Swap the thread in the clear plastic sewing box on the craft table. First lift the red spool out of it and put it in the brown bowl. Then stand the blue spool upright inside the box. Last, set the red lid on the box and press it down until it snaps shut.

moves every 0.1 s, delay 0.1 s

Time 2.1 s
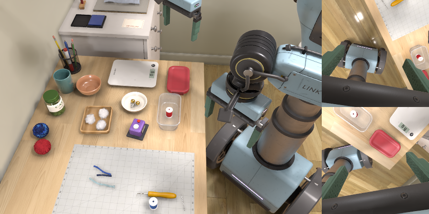C551 R516633445501600501429500571110e537560514 L540630346499600500429500571110e611585325

hold
Re498508503
Re495521506
Re494528508
Re494528506
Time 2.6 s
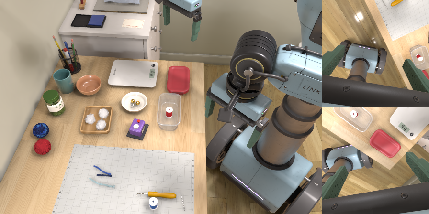C551 R516633445501600500429500570110e535567516 L540630346499600500429500571110e611585325

Re495525505
Re495524503
Re496520502
Re497516501
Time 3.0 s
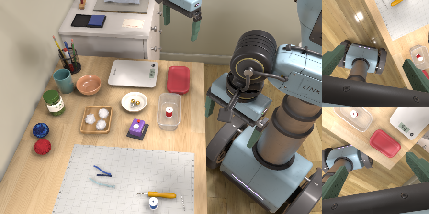C551 R516633445500600500429500570110e533577517 L540630346499600500429500571110e611585325

R500501500500500500460e497516500
R500507496500503501460
R499517489499508504460
R498527484498512506466
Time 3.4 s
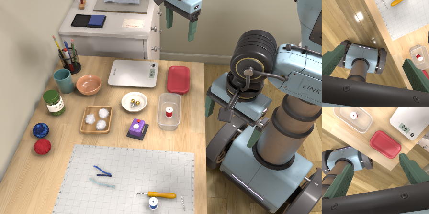C551 R516637443498600500433499574071e531584516 L540630346499600500429500571110e611585325

R496532480497514508500
R496534479497514508500
R496535478497515508500
R497535478497515508500
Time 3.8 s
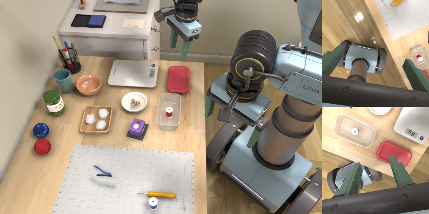C551 R515651434486599497451495587052e525597510 L540630346499600500429500571110e611585325

R497534479496515509500
R496534479496515509500e494533480
R497534480497515508500
R496535479497514508500
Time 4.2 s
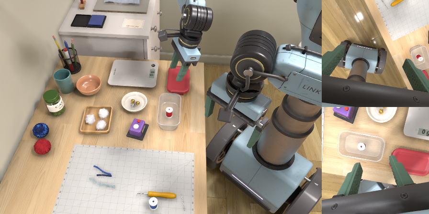C551 R513667424473596497473495596052e523613500 L540630346499600500429500571110e611585325

R497537478497514508500
R497538480497514508500
R497537483497514508500
R497532488497514508500
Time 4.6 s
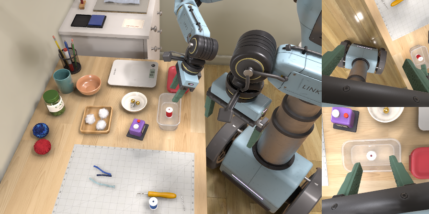C551 R512683415461592500495497600052e525630490 L540630346499600500429500571110e611585325

R498525493498513508500
R499516498499508505500
R499506500499503502500
hold
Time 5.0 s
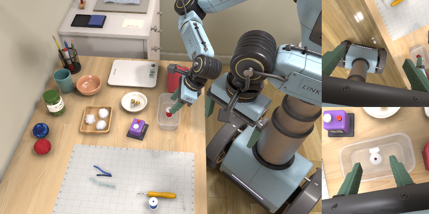C551 R511691414455589504508500600052e528636486 L540630346499600500429500571110e611585325

hold
R498510500
R495520501
R494522501
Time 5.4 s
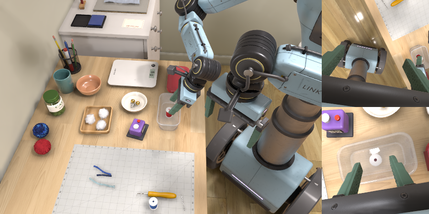C551 R510695414455589504508500600052e528637486 L540630346499600500429500571110e611585325

R494518500
R495514500
R496512500
R498507500
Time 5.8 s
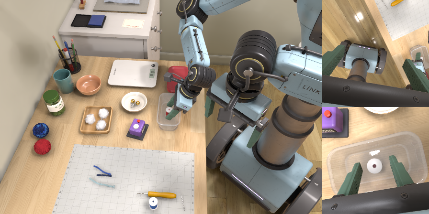C551 R508702414455589503508500600052e530639485 L540630346499600500429500571110e611585325

hold
hold
R499500500500500500468
hold
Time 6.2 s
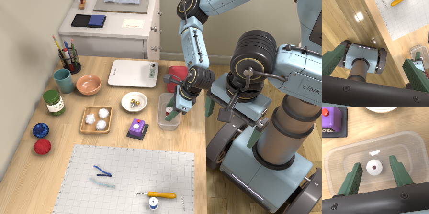C551 R508702414455589503508500600043e530639485 L540630346499600500429500571110e611585325

R500500500
hold
hold
hold
R500500500500500500494
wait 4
R500488500e495493501
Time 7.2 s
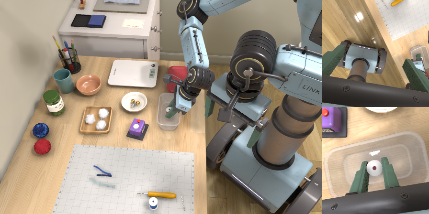C551 R508702414455589503508500600024e530639485 L540630346499600500429500571110e611585325

R499475500
R498463501
R494456503
R480464509
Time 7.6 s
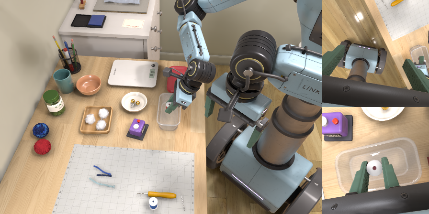C551 R507690414455589503508500600024e526633487 L540630346499600500429500571110e611585325

R465477516
R456489519
R453496520
R453499521e497480513
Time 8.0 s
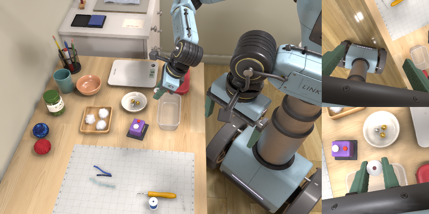C551 R491681421455589504508500600024e524624494 L540630346499600500429500571110e611585325

R453500521
R453500521
R453500521
R453499521
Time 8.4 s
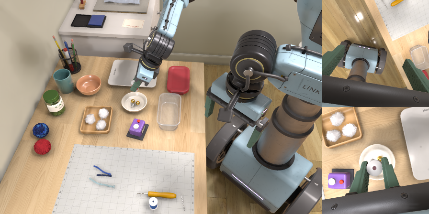C551 R471681430455589504508500600024e523619496 L540630346499600500429500571110e611585325

R453499521
R453500521
R454500520
R455504520
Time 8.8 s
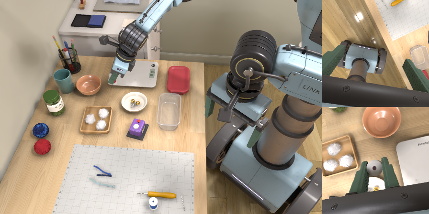C551 R450681439455589504508500600024e521619493 L540630346499600500429500571110e611585325

R456508519
R465511515
R477512510
R489508505
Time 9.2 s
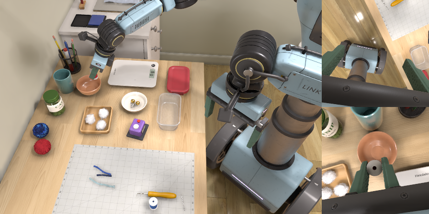C551 R431685447455589504508500600024e519621484 L540630346499600500429500571110e611585325

hold
hold
hold
R495509499
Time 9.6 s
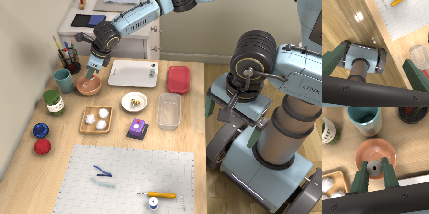C551 R431686448454589504508500600024e519622483 L540630346499600500429500571110e611585325

R490518499
R492525498
R497526500
R500521500
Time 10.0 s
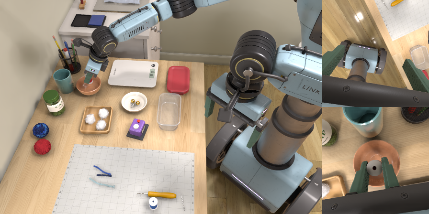C551 R428694447455589503508500600024e518626474 L540630346499600500429500571110e611585325

R500515500
R500512500
R500510500500500500514
R500505500
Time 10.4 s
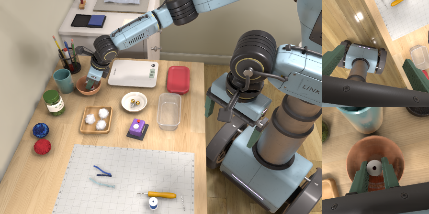C551 R428701447455589504508500600024e519628470 L540630346499600500429500571110e611585325

hold
hold
hold
hold
R503487500
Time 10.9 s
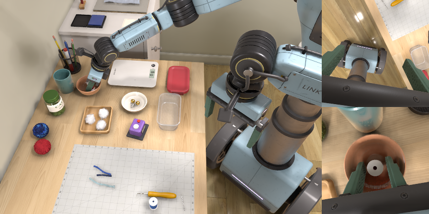C551 R428702447455589504508500600038e519628470 L540630346499600500429500571110e611585325

R507473498
R514465491500498500500e499485533
R520464479499495500514
R525476466499491500500
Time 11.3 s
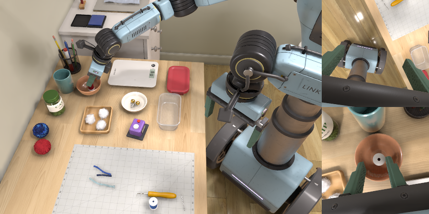C551 R433688443454589502504500600039e519622483 L540630346500600500429500571110e611585325

R527490456500487500500
R527498452500486500500
R528499451499487501500
R528499451499487501500
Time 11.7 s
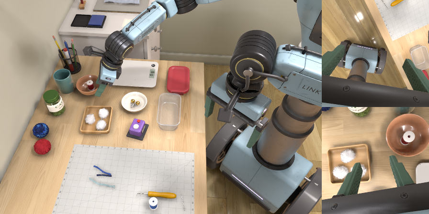C551 R445685423454588492485501599052e519624483 L540630346500600500429500571110e611585325

R529499451500486500500
R528498451500486500500
R528499451499487501500e499506482
R528499452499487501500e499506480
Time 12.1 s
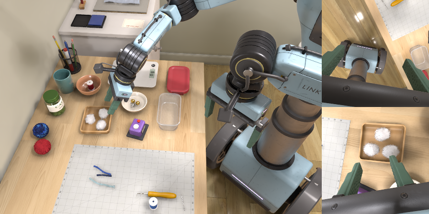C551 R458685401455588482465501594052e519627476 L540630346499600500429500571110e611585325

R528498452500486501500e500507477
R528498451500486501500e500507475
R529498451499487500500
R529498452499487500500
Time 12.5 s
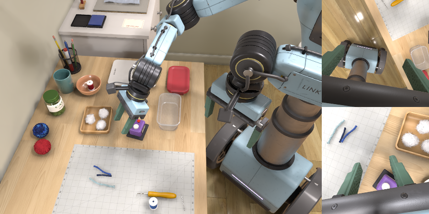C551 R471684380459587473446501584052e519631465 L540630346500600500429500571110e611585325

R529499452500486501500
R529499452500486501500
R529499452499487500500
R528498452499487501500
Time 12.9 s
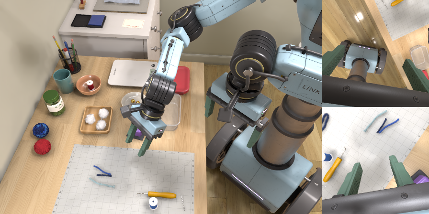C551 R484683359465587465430501572052e522633451 L540630346499600500429500571110e611585325

R529499453500487501500e507499465
R529502453499487501500e509498464
R527507456499487501500
R520515469499487500500
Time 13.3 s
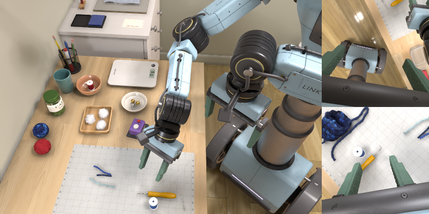C551 R496684338471586458417500556052e526633435 L540630346499600500429500571110e611585325

R511519483500489500500
R503513494500494500500
R501504499
hold
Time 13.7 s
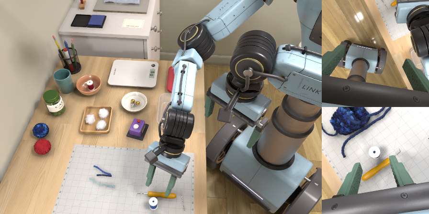C551 R499690334476586455412500547052e528634431 L540630346499600500429500571110e611585325

hold
hold
R500500500
R498506496
R495518490
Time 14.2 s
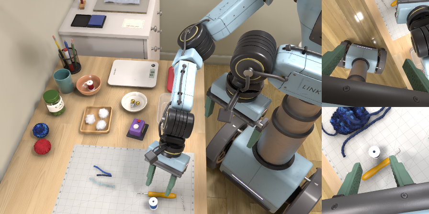C551 R499690334476586455412500547052e529634430 L540630346499600500429500571110e611585325

R494524486
R494523487
R494519489
R496516492
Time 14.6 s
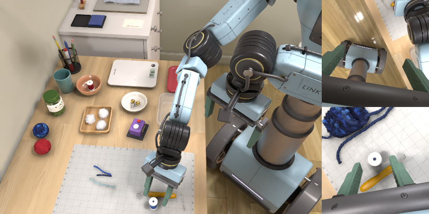C551 R496700328476586455412500547052e535634420 L540630346499600500429500571110e611585325

R497510495
hold
R500500499
hold
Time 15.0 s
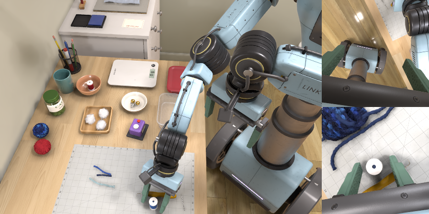C551 R495703326476586455412500547052e538633416 L540630346499600500429500571110e611585325

R500500500500500500468
hold
hold
hold
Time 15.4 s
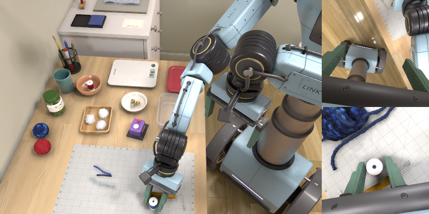C551 R495703326476586455412500547025e538633416 L540630346499600500429500571110e611585325

hold
hold
R500500500500500500494
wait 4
R500488500
R500474500
R500461502
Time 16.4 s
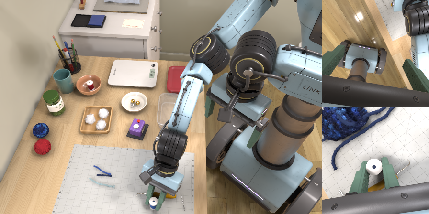C551 R495699326476586455412500547024e535633419 L540630346499600500429500571110e611585325

R501455507500501500500
R502463520500506500500e478495530
R504477534500512500500
R506491546500515500500
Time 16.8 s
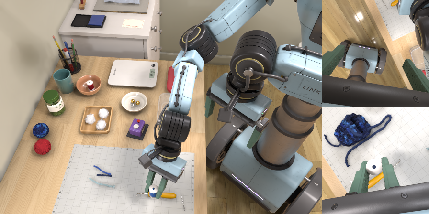C551 R496683333472586456415500553024e526631432 L540630346499600500429500571110e611585325

R507498552500517500500
R507501554500518499500
R507502555500518499500
R507502555501518500500
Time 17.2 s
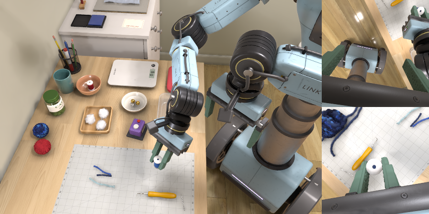C551 R499681355463585464431501573024e523636452 L540630346499600500429500571110e611585325

R507502555501518500500
R507502555500518500500e500500539
R507502556500518500500
R508502556501518499500
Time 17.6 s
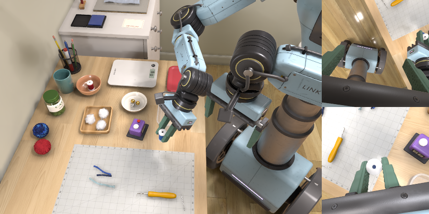C551 R502681379454585475453501588024e524636470 L540630346500600500429500571110e611585325

R508503556501518499500
R508506555501518500500
R508510552500517500500
R507514541500515500500
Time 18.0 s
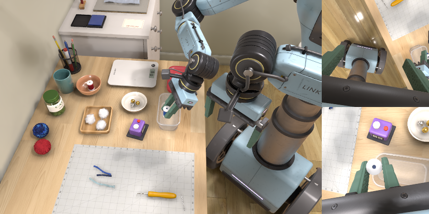C551 R506683403450586488478500598024e526634486 L540630346499600500429500571110e611585325

R504514528501512500500
R502509514501507500500
hold
R500501501
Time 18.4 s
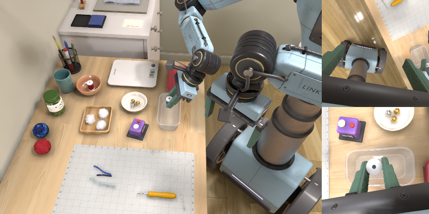C551 R507687414448586496493500600024e528634490 L540630346499600500429500571110e611585325

hold
R500502500
R500510500e500500499
R501519500
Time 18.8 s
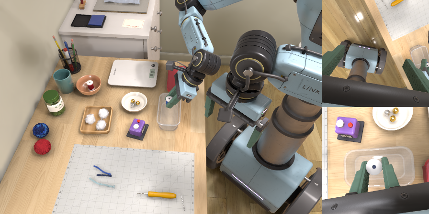C551 R508689414448586496492500600024e528635490 L540630346499600500429500571110e611585325

R501524499
R501526500
R500520500
R500514500
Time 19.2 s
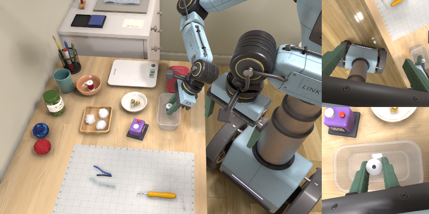C551 R508699414448586496493500600024e530638489 L540630346499600500429500571110e611585325

R501511500
R500509501500500500514
R500505500
hold
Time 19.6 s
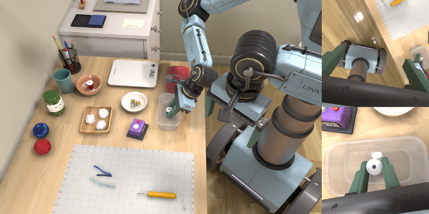C551 R508703414449586496492500600038e531639489 L540630346499600500429500571110e611585325

R500500500
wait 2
R503487500
R507474501
R510467504
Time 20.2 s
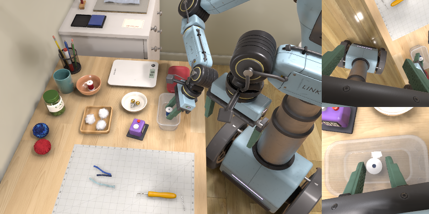C551 R509699414448586496492500600038e531638490 L540630346500600500429500571110e611585325

R510467508500499499500
R508475511502494498500e492479513
R506486514504488497540
R504494517504485496540
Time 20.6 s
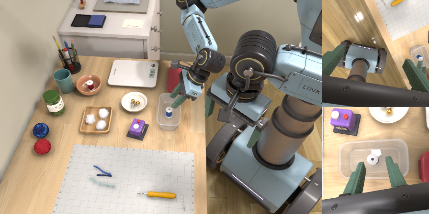C551 R513686419451587494483498599039e528629495 L540630346499600500429500571110e611585325

R503498520504484495540
R503499522505483495540
R503499523505483495540
R503500523504483495527
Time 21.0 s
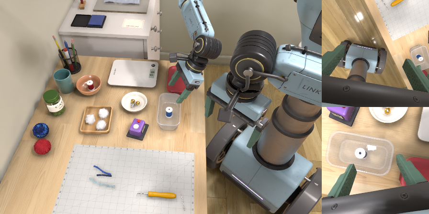C551 R514686427459590489461494592090e527615506 L540630346499600500429500571110e611585325

R504500524504483496500
R504500524505483496500
R503500524505484495500
R502499524505484495500
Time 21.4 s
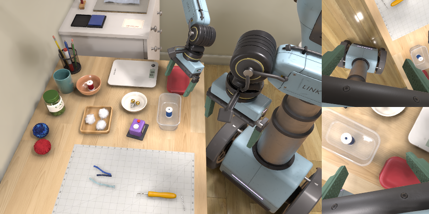C551 R516686437468594486439491578109e528600513 L540630346499600500429500571110e611585325

R503500524505483495500
R504501525505483495500
R503500526505483496500
R503501527504483496500
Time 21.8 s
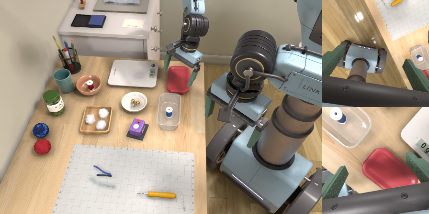C551 R517686448479597486420491559109e531586516 L540630346499600500429500571110e611585325

R503502527504484495500
R503504524505484495500
R503506520505483496500
R503508515505483496500
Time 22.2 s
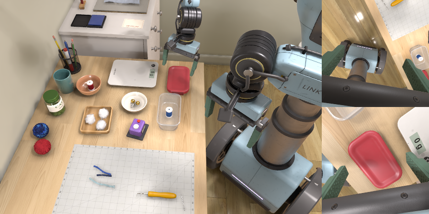C551 R519687459489599488407494537109e532577516 L540630346499600500429500571110e611585325

R502510512505483495500
R502512508505484495500
R502512505504486496500
R501508502502491498500
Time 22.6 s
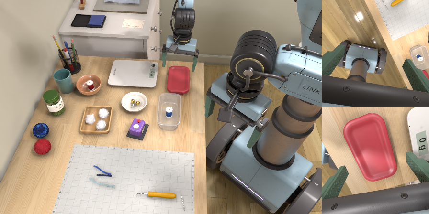C551 R520692464499600494401500511109e530581515 L540630346499600500429500571110e611585325

hold
hold
hold
R501508496
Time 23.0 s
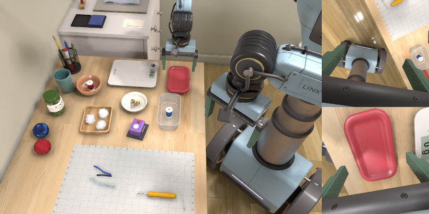C551 R520693464500600495400500508109e530581515 L540630346499600500429500571110e611585325

R502517492
R501520494
R500518497
R500515499
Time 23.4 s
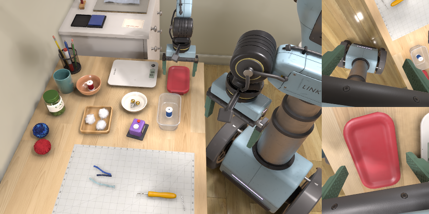C551 R520700462500600494400500508109e530591515 L540630346499600500429500571110e611585325

R500513500
R500512500
R500511500
R500506500
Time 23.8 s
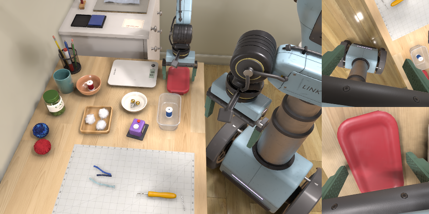C551 R520706462500600495400500508109e530596515 L540630346499600500429500571110e611585325

hold
hold
R500500500501500500476
hold
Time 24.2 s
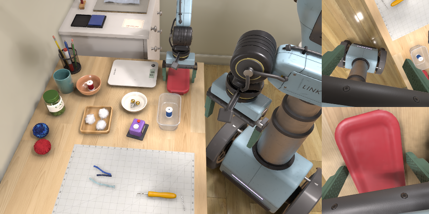C551 R520706462500600495400500508107e530597515 L540630346499600500429500571110e611585325

hold
hold
hold
hold
R500487500499500500490
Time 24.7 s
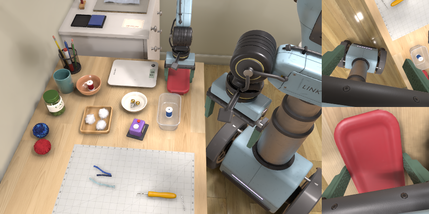C551 R520706462500600495400500508092e530597515 L540630346499600500429500571110e611585325

R500474499
R500461497500500500500
R499455494
R496463479501500501500
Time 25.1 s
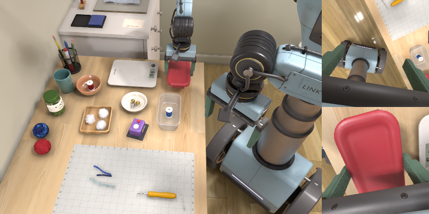C551 R520691460499600495400500508092e530583515 L540630346500600500429500571110e611585325

R493477462503500502500
R491490453503501502500
R489498450503501502500
R489501449503501502500
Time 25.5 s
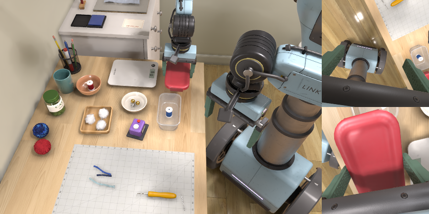C551 R516685441496600499400496508092e528604511 L540630346499600500429500571110e611585325

R490501449503501503500e492563459
R490502450503500503500
R491504452503500503500
R494508463503501502500
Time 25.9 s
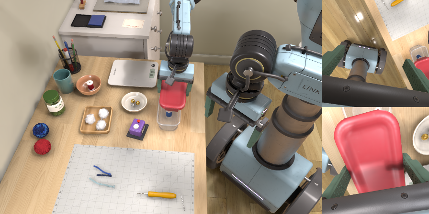C551 R512686419493600504401492508092e525628491 L540630346499600500429500571110e611585325

R495511476502501502500
R497508488
hold
hold
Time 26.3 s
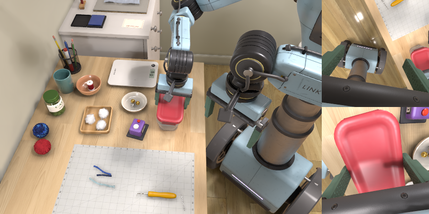C551 R510689413491599506401490509092e524632483 L540630346499600500429500571110e611585325

hold
hold
R500508500
R500515501500499500500
R500514501
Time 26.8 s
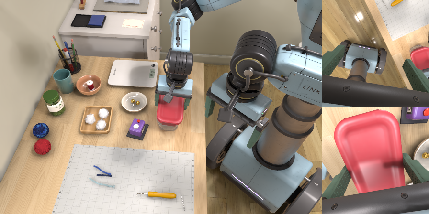C551 R510692413491599506401490509092e525633484 L540630346499600500429500571110e611585325

R499509500
R497505500
R496502500
R495500501
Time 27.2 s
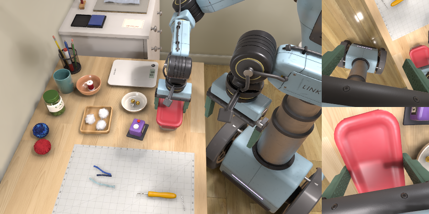C551 R509695413491599505401490508092e525634483 L540630346499600500429500571110e611585325

R496500501
R498500500500500498500
R499501500500500495500
R499501501500500494500
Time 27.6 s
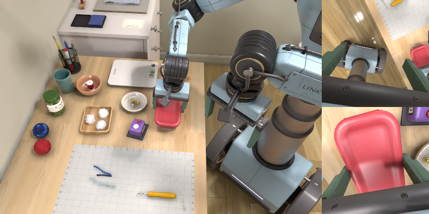C551 R508695413494600506401494508092e525634483 L540630346499600500429500571110e611585325

R499501501499501494500
R500501503
R501501504500500499500
R501501504
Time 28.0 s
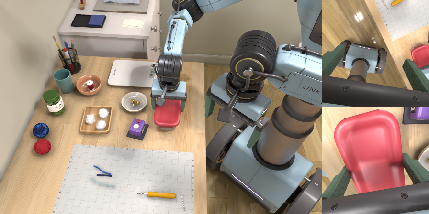C551 R508695414500600505400499509092e525633484 L540630346499600500429500571110e611585325

R500501502498500500500
R500501501497500500500
R500501501497500500500
R500502501
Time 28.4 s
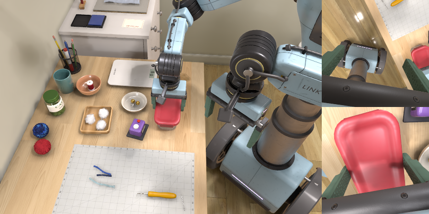C551 R508696415500600501400500509092e526633486 L540630346499600500429500571110e611585325

R500503501499500500500
R500503500
R500503500
hold
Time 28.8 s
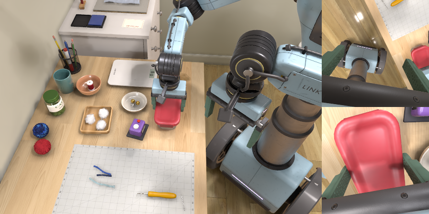C551 R508697415500600500400500509092e526633487 L540630346499600500429500571110e611585325

hold
R500506500
R500511500
R500515500
R500519500
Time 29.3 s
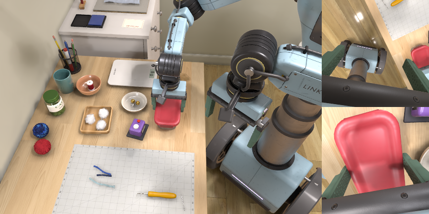C551 R508697415500600500400500509092e526633486 L540630346499600500429500571110e611585325

R500522500
R498502500
hold
hold
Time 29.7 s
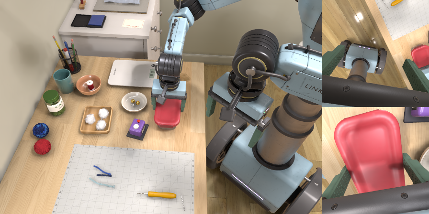C551 R507697415500600500400500509092e526633486 L540630346500600500429500571110e611585325

R502502500
hold
hold
hold
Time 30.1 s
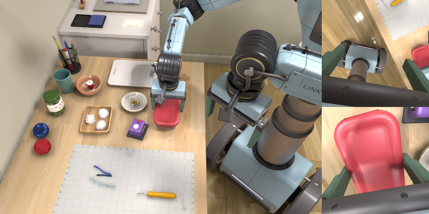C551 R507697415500600500400500509092e526633486 L540630346499600500429500571110e611585325

R500501500
R500500500
R500498500
hold
R500498500
hold
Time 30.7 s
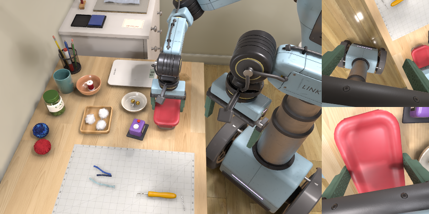C551 R507697415500600501400500509092e526633486 L540630346499600500429500571110e611585325

hold
hold
R500502500
R500505500
R501509500
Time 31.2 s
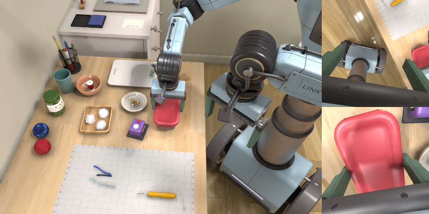C551 R507697415500600500400500509092e526633486 L540630346499600500429500571110e611585325

R501514500
R501520500
R501525500
R501527500
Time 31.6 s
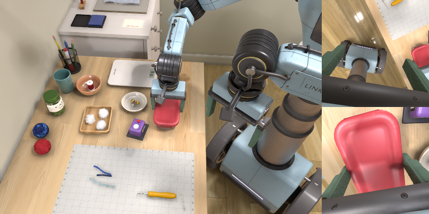C551 R507697415499600500400499509092e526633486 L541629347499600500429499571110e611585325

R497502499
hold
hold
hold
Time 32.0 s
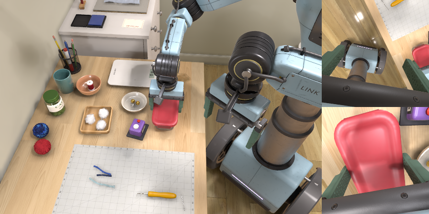C551 R506697414500600500400499509092e526633486 L540630346500600500429500571110e611585325

hold
hold
R501502501
R501501501
R501500501
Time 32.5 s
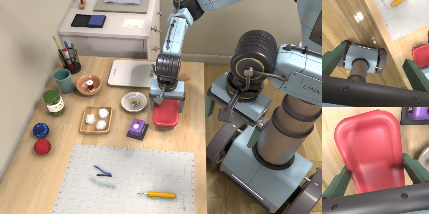C551 R507697414500600500400500509092e526633486 L540630346499600500429500571110e611585325

R501498501
hold
hold
hold
R499502500
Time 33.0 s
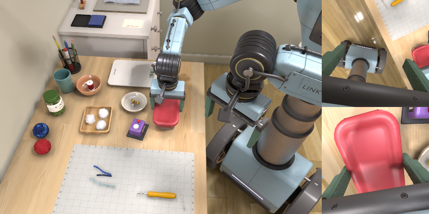C551 R507697415500600501400500509092e526633486 L540630346499600500429500571110e611585325

R500504500500500500515
hold
hold
hold
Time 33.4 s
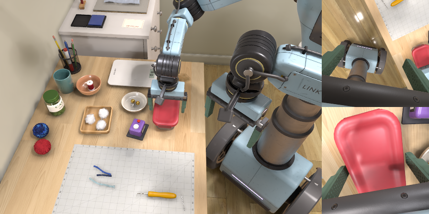C551 R507698415500600501400500509107e526633486 L540630346499600500429500571110e611585325

R500499500
R500494500
R499489500
R500487500
R501488500
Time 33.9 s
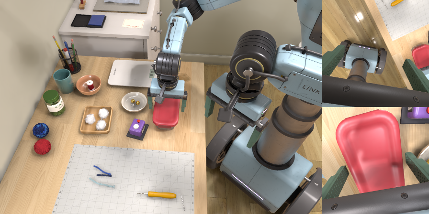C551 R507695415500600500400500509107e525632486 L540630346499600500429500571110e611585325

R500492500
R499497499500500500460
R500500499500500500460
R500502500500500500460
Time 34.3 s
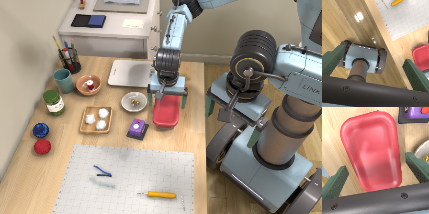C551 R507692414500600501400500509099e525631486 L540630346499600500429500571110e611585325

R500506500500500500460
R500510500500500500460
R500512500500500500471
R500516502
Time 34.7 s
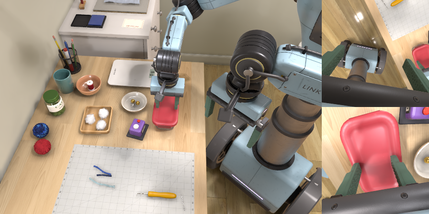C551 R507693414500600500400500509041e525632486 L540630346499600500429500571110e611585325

R498520503
R498523503
R498525503
R498526503
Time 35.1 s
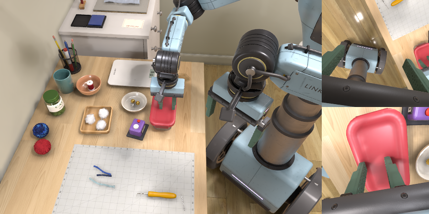C551 R507694414502600499400502509034e525632486 L541629347499600500429499571110e611585325

R498502500500500500500
R497502500
R497504499
hold
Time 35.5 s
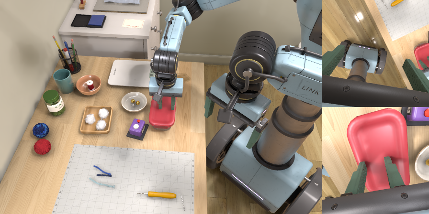C551 R506694414503600499400503509034e525632486 L540630346500600500429500571110e611585325

hold
R499503501
hold
R500502501
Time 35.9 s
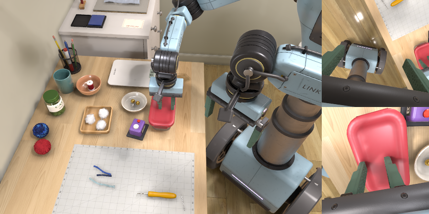C551 R506693414502600499400502509034e525632486 L540630346499600500429500571110e611585325

R500501501
hold
R501507501
R501511501
R500506501
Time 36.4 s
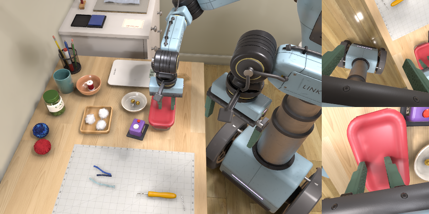C551 R506694414502600499400502509034e525632486 L540630346499600500429500571110e611585325

R500500501
R500496501
R500494501500500500540
R500494500500500500540
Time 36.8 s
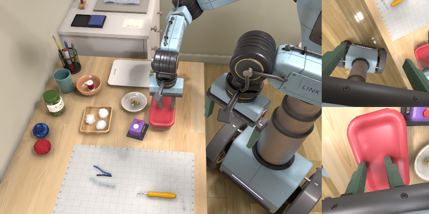C551 R507693414502600499400502509035e525632486 L540630346500600500429500571110e611585325

R499498500500500500540
R500500500500500500540
R500500500500500500536
hold
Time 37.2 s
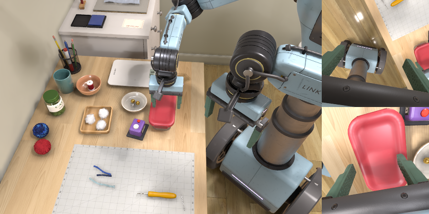C551 R507692414503600499400503509100e525632486 L540630346499600500429500571110e611585325

hold
hold
R500501500
R500505500
R500510500
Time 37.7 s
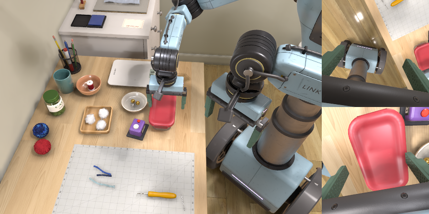C551 R506692414502600499400503509107e525632486 L540630346499600500429500571110e611585325

R500512500
R502514500
R504514500500500498477
hold
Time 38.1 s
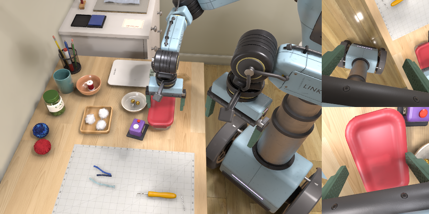C551 R505694414499600499400499509106e525632486 L540630346499600500429500571110e611585325

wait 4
R507512501
R507511501
R506510501
R506509501
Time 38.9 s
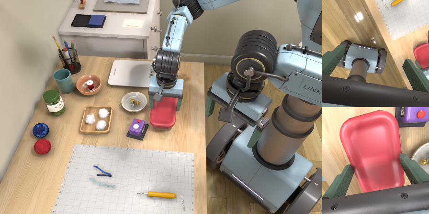C551 R505694414497600499400498510087e525632486 L540630346499600500429500571110e611585325

R506508501
hold
R506509501500499495500
hold
R506508501
R504505501
R503502501501500496500
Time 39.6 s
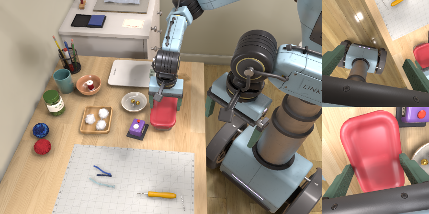C551 R505694414498600499400498509086e525632486 L540630346499600500429500571110e611585325

R501499501501500498500
R499497501500500499525
R498495501500500499500
R499495500
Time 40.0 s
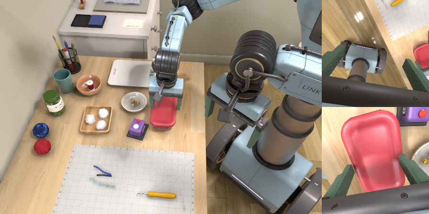C551 R505693414499600500400499509093e525632486 L540630346499600500429500571110e611585325

hold
hold
hold
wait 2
R498504500
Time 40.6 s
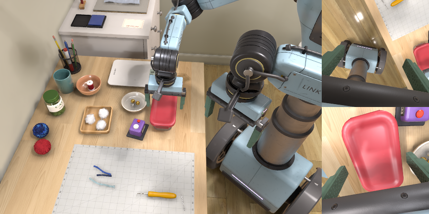C551 R505692414500600500400500509110e525631486 L540630346499600500429500571110e611585325

R497508501
R499511500499500499500
R500512500
R500509500500500500500
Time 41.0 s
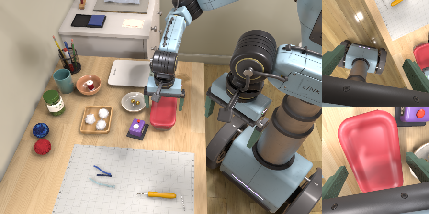C551 R504695414501600500400501509110e525633485 L540630346499600500429500571110e611585325

R500505500
R500502500
hold
R500500500500500500474
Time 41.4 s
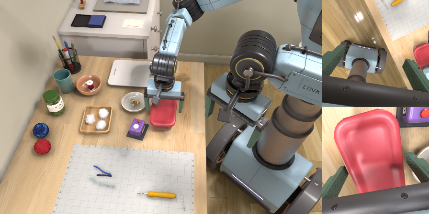C551 R504697414500600500400500509110e526633485 L540630346499600500429500571110e611585325

hold
hold
hold
hold
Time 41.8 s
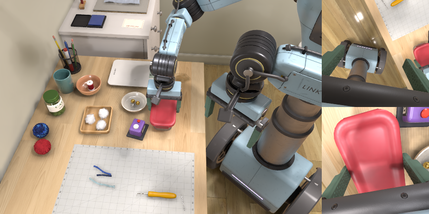C551 R504697414500600500400500509092e526633485 L540630346499600500429500571110e611585325

R500499500
R500498500
R500497500
R500496500
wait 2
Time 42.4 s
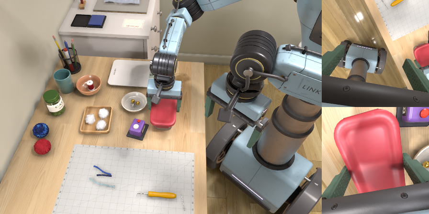C551 R504696414500600500400500509092e525633485 L540630346499600500429500571110e611585325

hold
R500501500
R500503500
R500504500
R500503500500500500518
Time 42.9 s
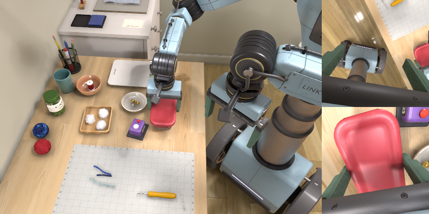C551 R504697414500600500400500509092e526633485 L540630346499600500429500571110e611585325

hold
hold
hold
R500498500
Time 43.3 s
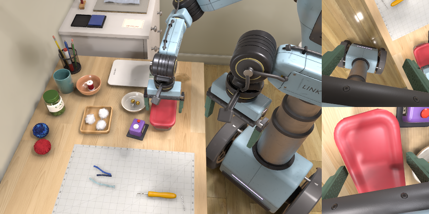C551 R504697414500600500400500509110e526633485 L540630346499600500429500571110e611585325

R501486500
R502471499
R507459498
R513453497
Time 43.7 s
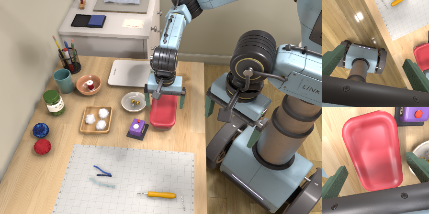C551 R506686414500600500400500509110e524630486 L540630346499600500429500571110e611585325

R516459497
R515469498
R509484499
R503495499
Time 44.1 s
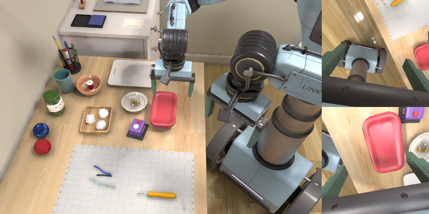C551 R511672413500600500400500509110e522626486 L540630346499600500429500571110e611585325

hold
hold
hold
hold
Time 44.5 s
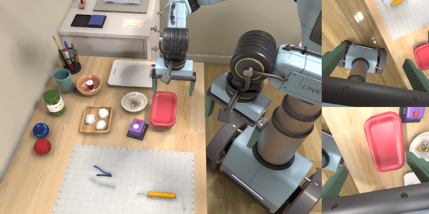C551 R511672413500600500400500509110e522626486 L540630346499600500429500571110e611585325

hold
hold
hold
hold
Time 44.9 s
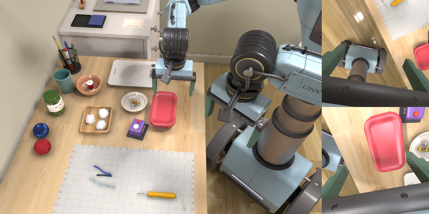C551 R511672413500600500400500509110e522626486 L540630346499600500429500571110e611585325

hold
hold
hold
hold
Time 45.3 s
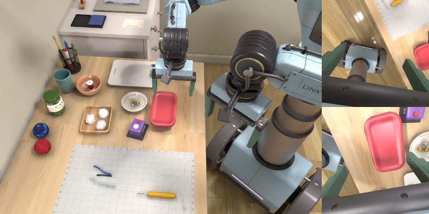C551 R511672413500600500400500509110e522626486 L540630346499600500429500571110e611585325

done
